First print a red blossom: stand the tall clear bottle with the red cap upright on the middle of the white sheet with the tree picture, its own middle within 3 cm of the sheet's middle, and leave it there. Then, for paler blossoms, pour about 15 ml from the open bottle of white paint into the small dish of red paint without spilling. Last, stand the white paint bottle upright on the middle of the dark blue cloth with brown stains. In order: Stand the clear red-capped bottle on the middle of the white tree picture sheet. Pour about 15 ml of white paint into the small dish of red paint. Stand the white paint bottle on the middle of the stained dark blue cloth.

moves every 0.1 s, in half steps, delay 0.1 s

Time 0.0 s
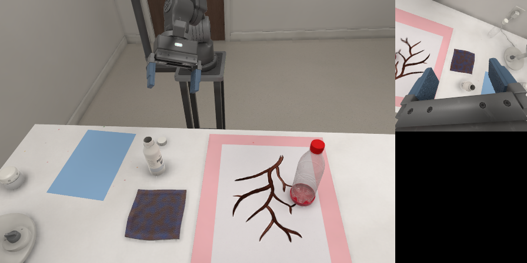C546 R478597381488565425409463482094

hold
R510496500
R527490499499500498496
R549482497499500496500
R573474496498500491492
R590472495497500490500
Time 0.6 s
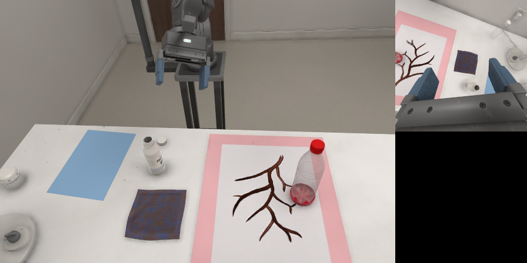C546 R485595381489565425408464482094

R600476495496502488492
R606482496495502487500
R608492495496500485496
R608504495495500484500
R606516496495502484496
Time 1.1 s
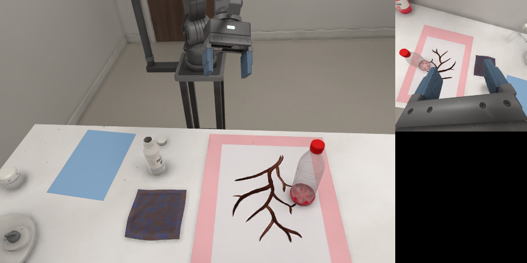C546 R510590380495563423405473485078

R602530497495502484500
R598542495495500484496
R592556494495500481500
R585564495496500482496
R579570491496500485500
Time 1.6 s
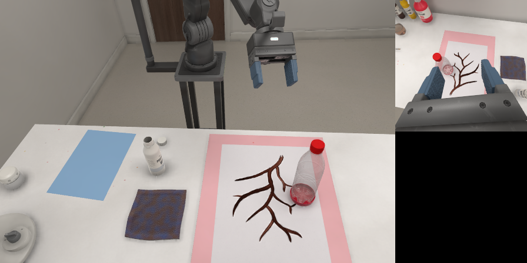C546 R539600379504559419401489487066

R577572488496500485496
R569572481497502487500
R559568472497502490500
R541554465497500492500
R521536468
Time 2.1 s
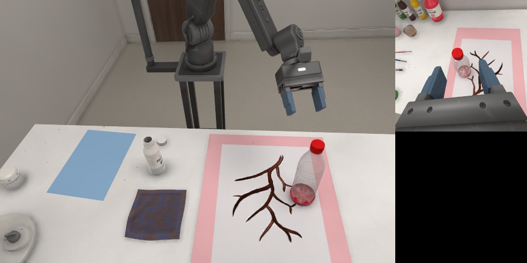C546 R557619374509556417401499488062

R507518477
hold
hold
hold
hold
R501508489
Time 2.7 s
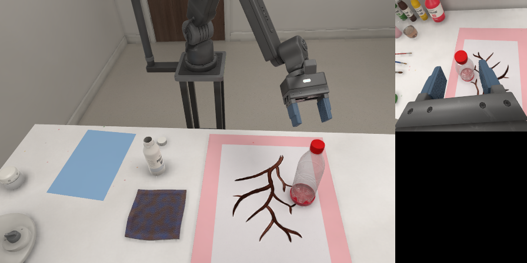C546 R559622370510555417401500488062

R503518475500500500497
R505528461
R506534449
R505532451
R504528459500500500497
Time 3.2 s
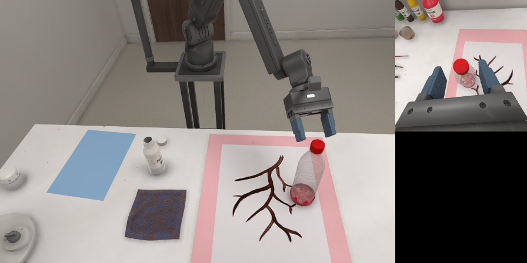C546 R560629361510555417401500488059

R505520471500500500497
R503516478
R501508489500500500497
hold
R500500500499500498497
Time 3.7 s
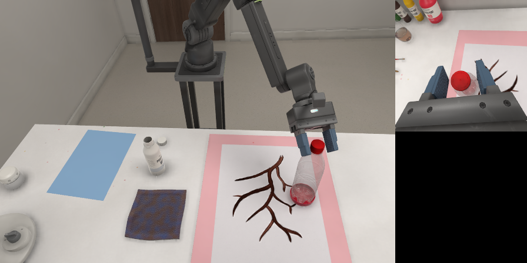C546 R561633355510555417401500488053

hold
R500500500500500500497
hold
R500500500500500500497
R500500500
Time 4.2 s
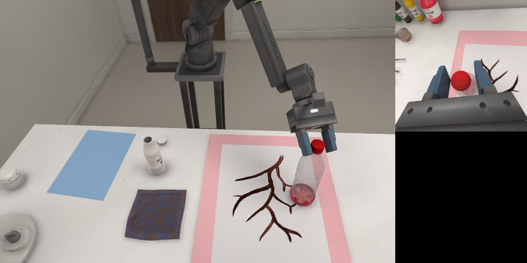C546 R561633355510555417401500488044

R500500500500500500497
hold
R500500500500500500497
hold
R500500500500500500497
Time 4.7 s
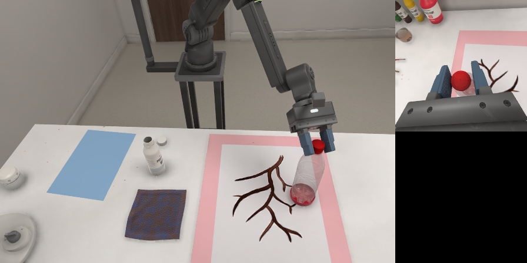C546 R561633355510555417401500488038

hold
R500500500500500500497
hold
R500500500500500500497
hold
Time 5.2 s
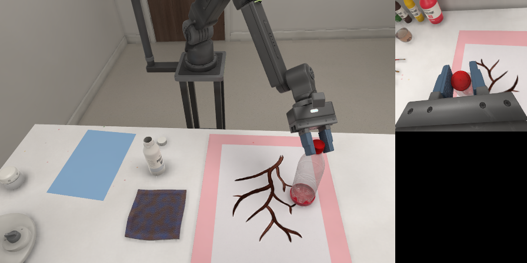C546 R561633355510555417401500488030

R500500500500500500497
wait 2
R500494500
R500486500
R500476500500500500497
R500468500
R500468500
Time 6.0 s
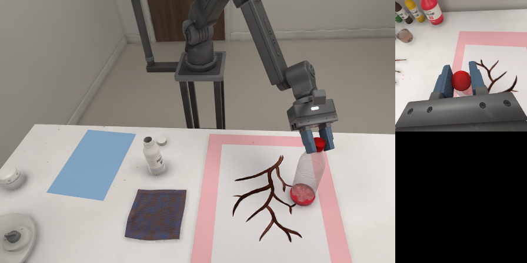C546 R561630355510555417401500488030

R500472500
R500480500
R500490500
hold
hold
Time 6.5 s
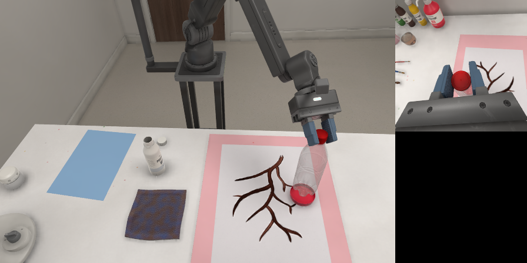C546 R561624355510555417401500488030

hold
R483500501500502500500
R460500501500504500500
R432500500500510500500
R412502501500514500500
R400508502500518500500
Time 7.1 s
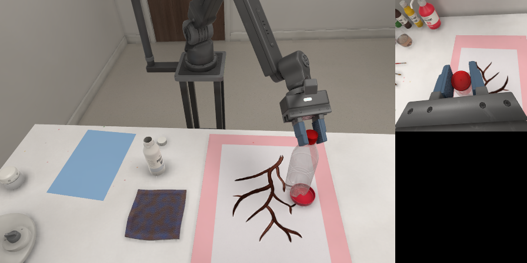C546 R553624355507555417400500492030

R403518502500518500500
R433534502500514500500
R466544502500508500500
R488540501
R497526500
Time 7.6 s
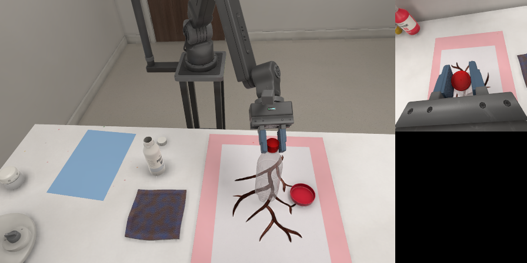C546 R533630355497555417400500504030

R500512500
hold
hold
R500502500500502500516
hold
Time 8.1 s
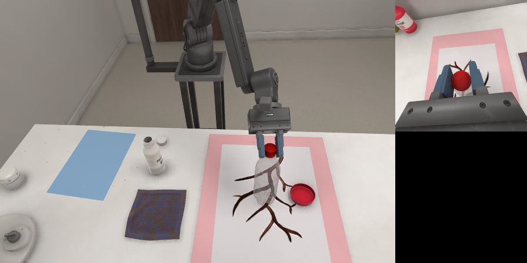C546 R532634355496555417400500505030

hold
hold
hold
R502498499
hold
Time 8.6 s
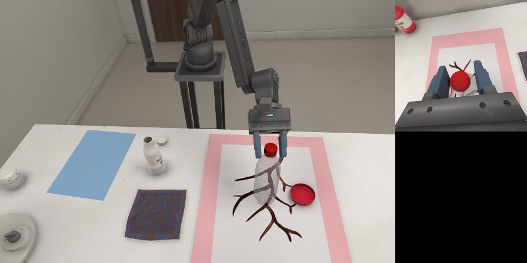C546 R532634355495555417400500506046

hold
R501494507500498500510
R502486522
R498476542500502500518
R494464563502508499500
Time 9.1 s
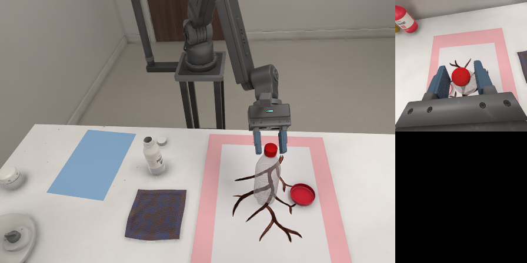C546 R533632358496555417400500505050

R474470571503516500518
R445494569503524500500
R422518559502530499508
R413530548502534499500
R414534539503536498500
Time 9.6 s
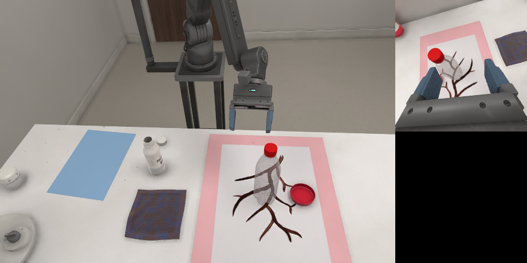C546 R520630375481556420403501524080

R417536534504536499500
R422534533504536499500
R423532532502538499500
R425532534502538499500
R425532534503536498500
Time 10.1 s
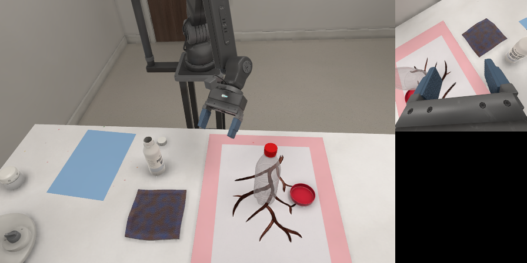C546 R499639384456559432416502555080

R426532535504534499500
R423532535503536500500
R420536537502536499500
R413538538503536498500
R413540535503532498500
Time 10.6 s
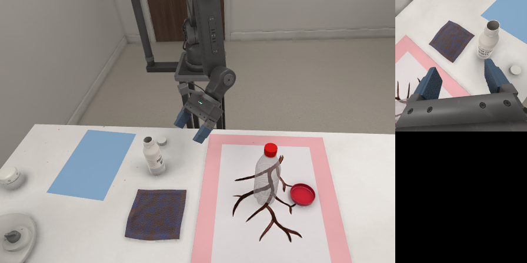C546 R477648394438561451439501579080

R417542530503526500500
R432538517503518500500
R452528504500510500500
R473518498500504500500
hold
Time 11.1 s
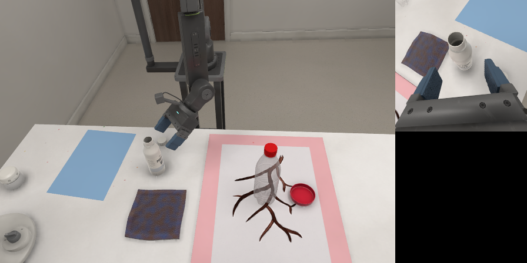C546 R459657399431562464454500589080

hold
hold
hold
R492510496
R481520489500500500496
R469534483
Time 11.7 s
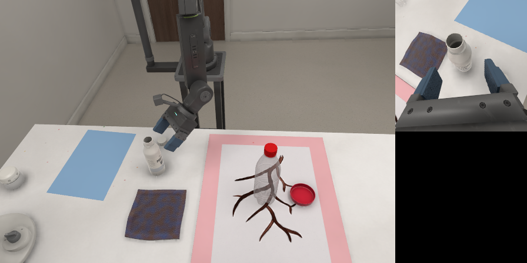C546 R458658398431562464454500589080

R462542481
R462540481500500500495
R466532483
R475524487500500500496
R481516492
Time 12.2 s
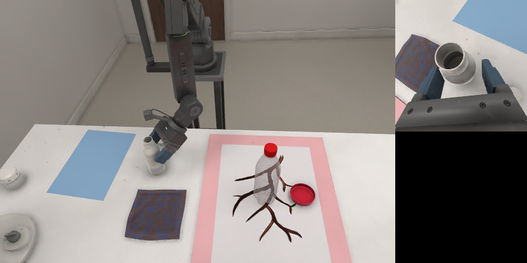C546 R449668393430562464454500589072

R491508495
hold
hold
R500500500499500498496
hold
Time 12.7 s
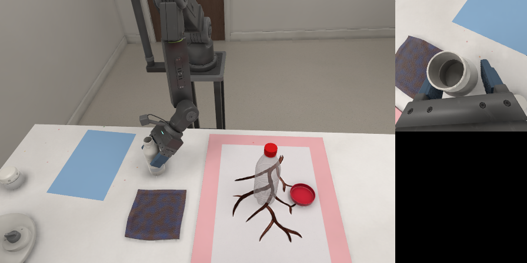C546 R447670392430562464454500589068

R500500500500500500496
hold
R500500500500500500496
hold
R500500500500500500496
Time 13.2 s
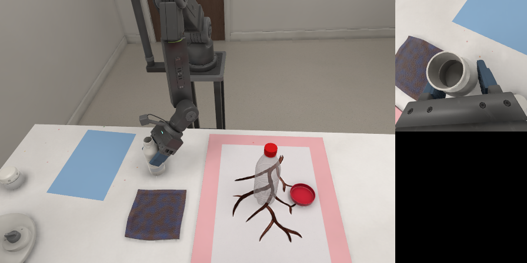C546 R447670392431563464454500589056

hold
R500500500500500500496
hold
R500496500
R500482500
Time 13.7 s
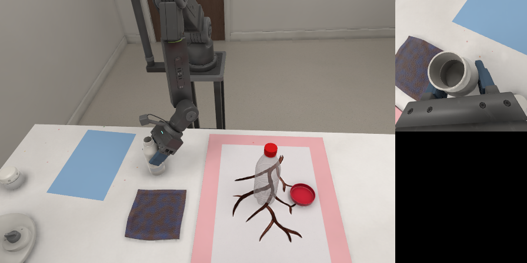C546 R447670392431563464454500589050

R500464500500500500496
R500458500
R500460500
R500476500498500501505
R502490499
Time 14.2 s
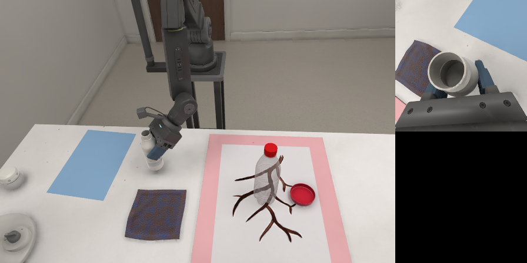C546 R447662392431563464454500589050

hold
hold
R518498496
R541498491
R569496487
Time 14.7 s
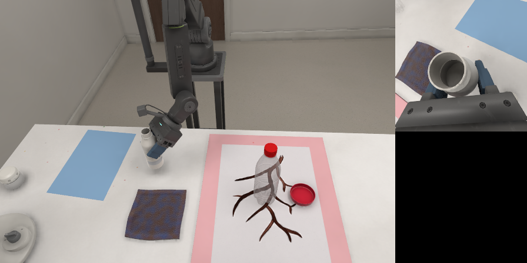C546 R447661392431562464454500589050

R590494488
R605492494
R610490498500502500500
R612490504
R612488506
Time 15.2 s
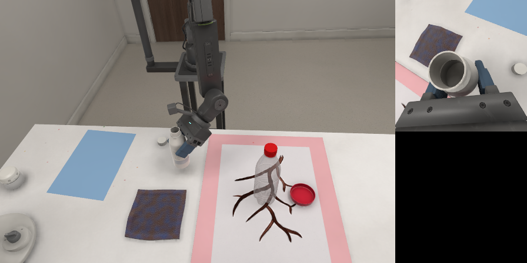C546 R472660390430562464455500589050

R610490508496500495500
R611492505492502493500
R612494501490502490500
R614496497489502489500
R614496490486500488500
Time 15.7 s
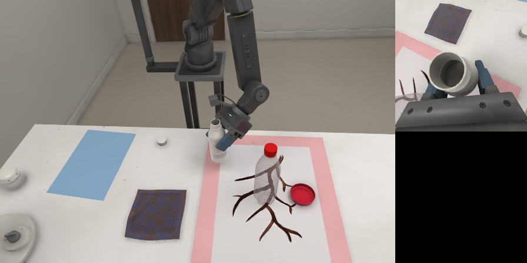C546 R502657391433564462456506590050

R612498484485500487500
R609498473482500484500
R608498463479502483500
R605498453478502482500
R600500442476500479500
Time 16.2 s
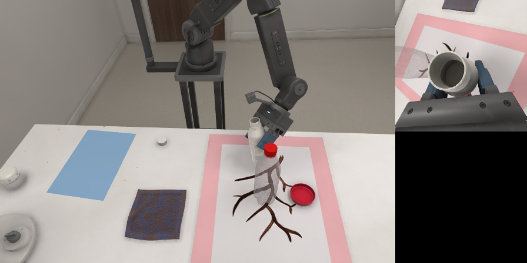C546 R532657386441566453459526588050

R591504431473500478500
R584508422472500477500
R576516415472500477500
R567522410470500475500
R555528411470500475500
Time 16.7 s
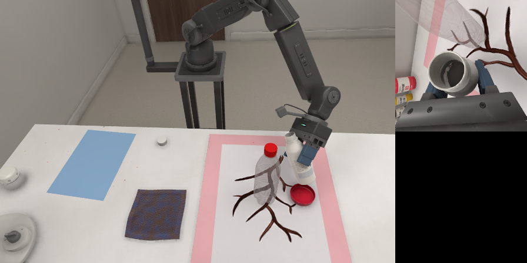C546 R556659368453563438468553578050

R545530414470498475500
R536530423469498476500
R529530434469500476500
R520528454472498477500
R511524471474498477500
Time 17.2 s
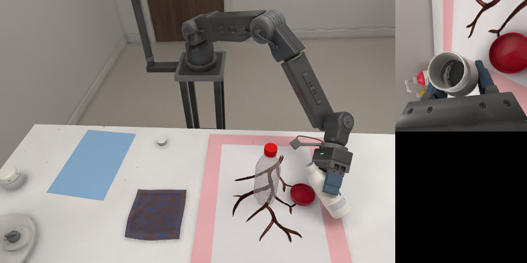C546 R569667347466553422483578560050

R503516485479500483500
R501510494486500488500
hold
R500500500
hold
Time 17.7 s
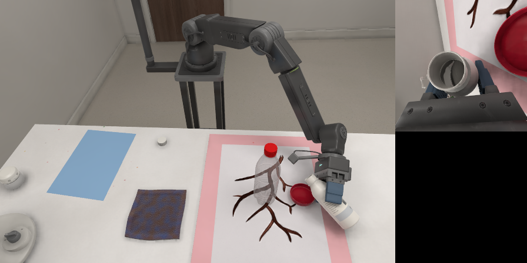C546 R571671343474544414494588547050

hold
hold
hold
hold
hold
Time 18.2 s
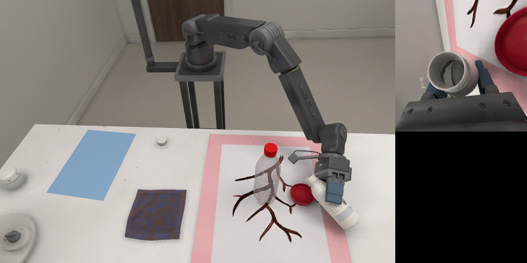C546 R571671343474545414494588547050

hold
hold
hold
hold
R500504497489500493500
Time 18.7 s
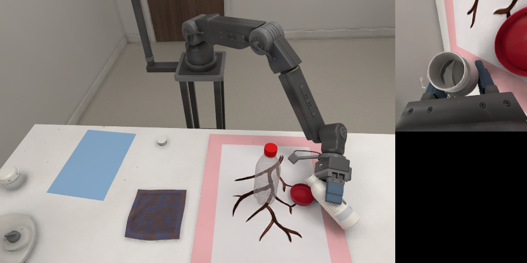C546 R571671343474545414494588548050

R502508496482500486500
R500506497479500483500
R502494499479500483500
R502490499481500482500
R502490499481500482500
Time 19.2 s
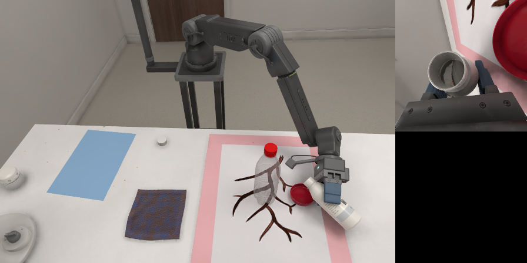C546 R571672343478535409504594535050

R502490499485500487500
R500492500488500491500
hold
hold
hold
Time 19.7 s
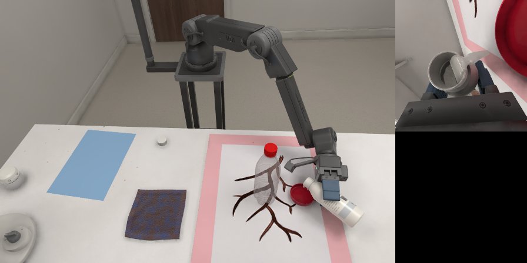C546 R571670343481526405515596523050

hold
hold
hold
hold
hold
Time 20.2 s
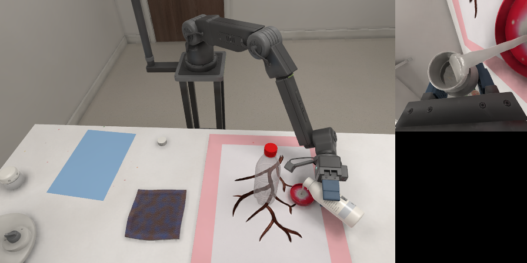C546 R571670343481526405514596523050

R500504500507500505500
R500508500514500512500
R501508502518500516500
R500506503519500518500
R500504503521500517500
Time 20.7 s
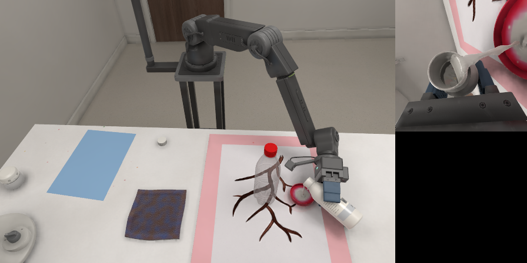C546 R571672343479532408507595532050

R500500503520500515500
R500496503515500513500
R497492502512500509500
hold
R500498500501500502500
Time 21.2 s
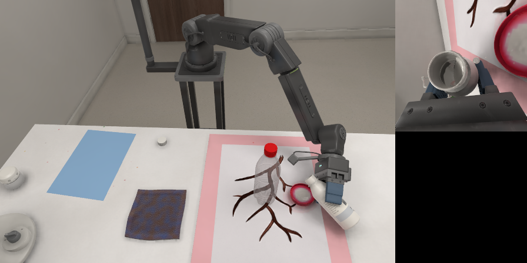C546 R571671343474544414495588546050

hold
hold
hold
hold
hold
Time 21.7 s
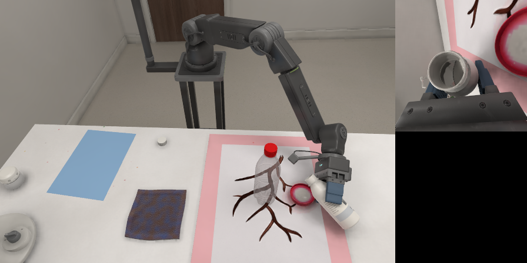C546 R571671343474544414494588547050

hold
hold
hold
hold
hold
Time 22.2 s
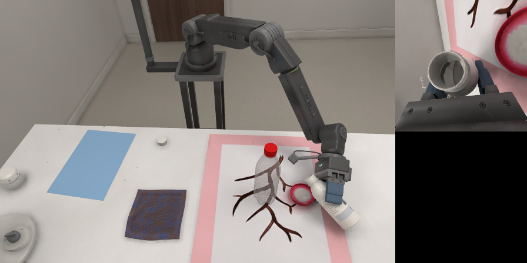C546 R571671343474544414494588547050

hold
hold
hold
R498496501505500503500
R498492504509500508500
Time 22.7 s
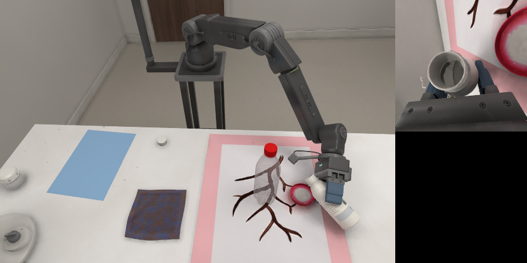C546 R571671343474544414494588547050

R496482508515500513500
R494478515522500518500
R488472530524500521500
R483470546526498523500
R474468558528498523500
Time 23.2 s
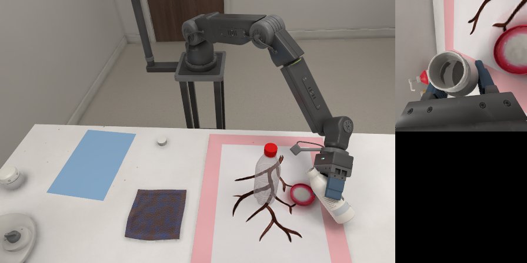C546 R569667347467553422483578561050

R469468567528498523500
R463470572527496525500
R455472576527496525500
R444478577527494525500
R435484576526492523500
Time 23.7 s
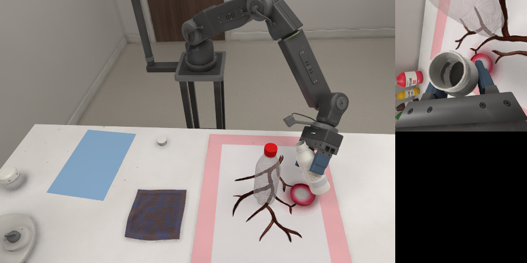C546 R560659365456563436465554577050

R423492570524492524500
R413496563523492526500
R401500552521490524500
R396500539520488522500
R392502524519488521500
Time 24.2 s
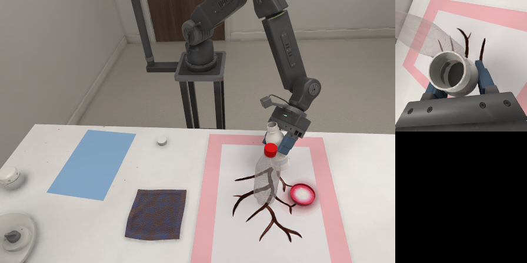C546 R539657382447565446449527582050

R391502514516488518500
R392502501512488516500
R393500490510490515500
R396500480509490511500
R397500472506490508500
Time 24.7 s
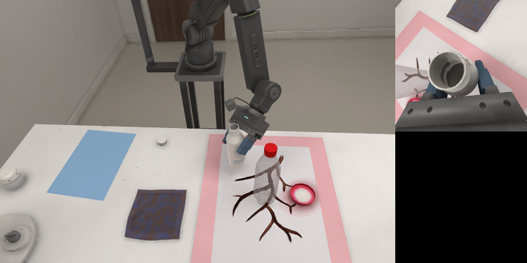C546 R510657384442563449438507578050

R399500465502490506500
R401500458501490504500
R405500453502490503500
R407500449501492502500
R408502445500492500500
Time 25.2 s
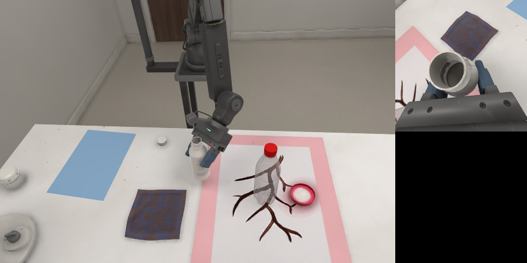C546 R483658374444563446430500572050

R412504442500492500500
R415508440500494500500
R418514437498494501500
R426526441
R441538450500496500500
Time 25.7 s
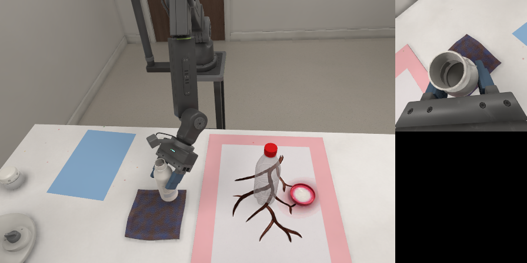C546 R461660360447563443426500568050

R465540469
R487536487
R500522497
hold
hold
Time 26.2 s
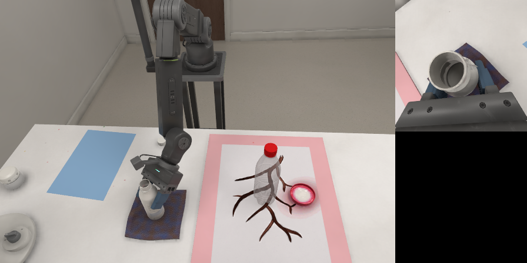C546 R450669351449562441425500566050

hold
hold
hold
hold
hold
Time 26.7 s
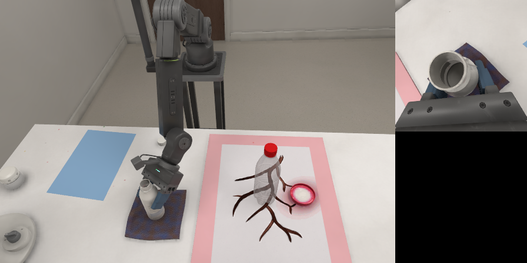C546 R450669351448562441425500566050

hold
R500502500500500500520
hold
hold
hold
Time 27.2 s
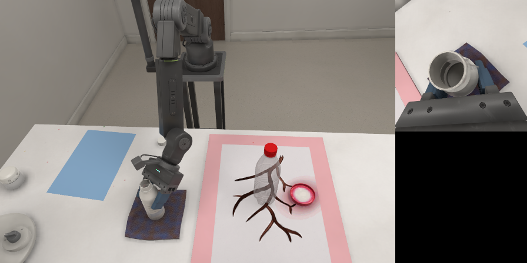C546 R451669351448562441425500566050

hold
hold
hold
hold
R505492506500500500520
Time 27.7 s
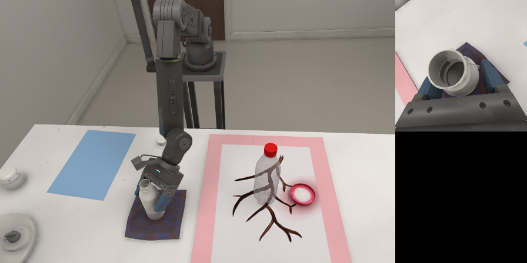C546 R451669351448563441425500566070

R515482516
R528464529
R539446543
R543430548
R540422545
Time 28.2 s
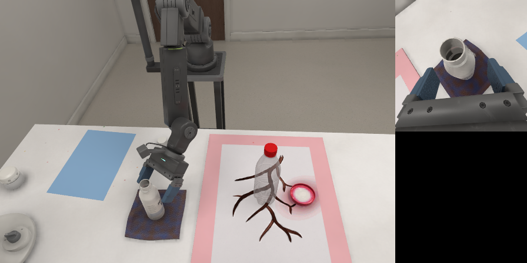C546 R455664356448562441425500566090

R531430537
R521448524
R513470513
R504486505
R501498502
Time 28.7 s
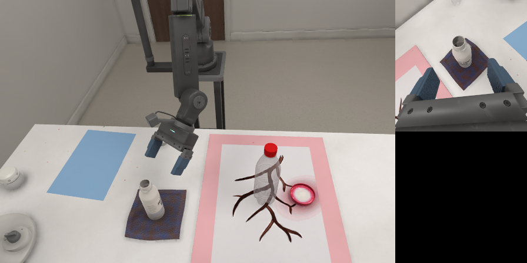C546 R463647365449562441425500566090

R500500500
hold
hold
hold
hold
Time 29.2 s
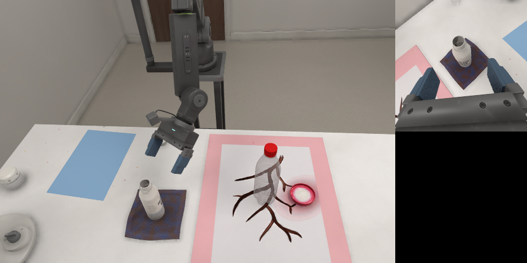C546 R463646366449563441425500566090

hold
hold
hold
hold
hold
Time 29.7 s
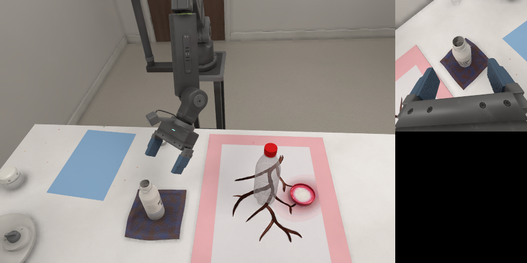C546 R463646366448563441425500566090

hold
hold
hold
hold
hold
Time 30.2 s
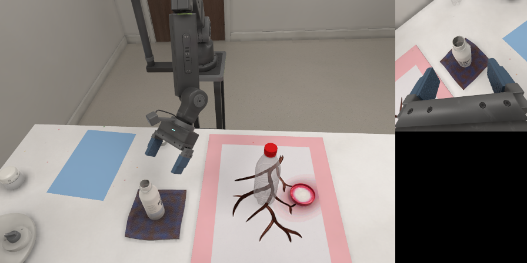C546 R463646366448563441425500566090

done
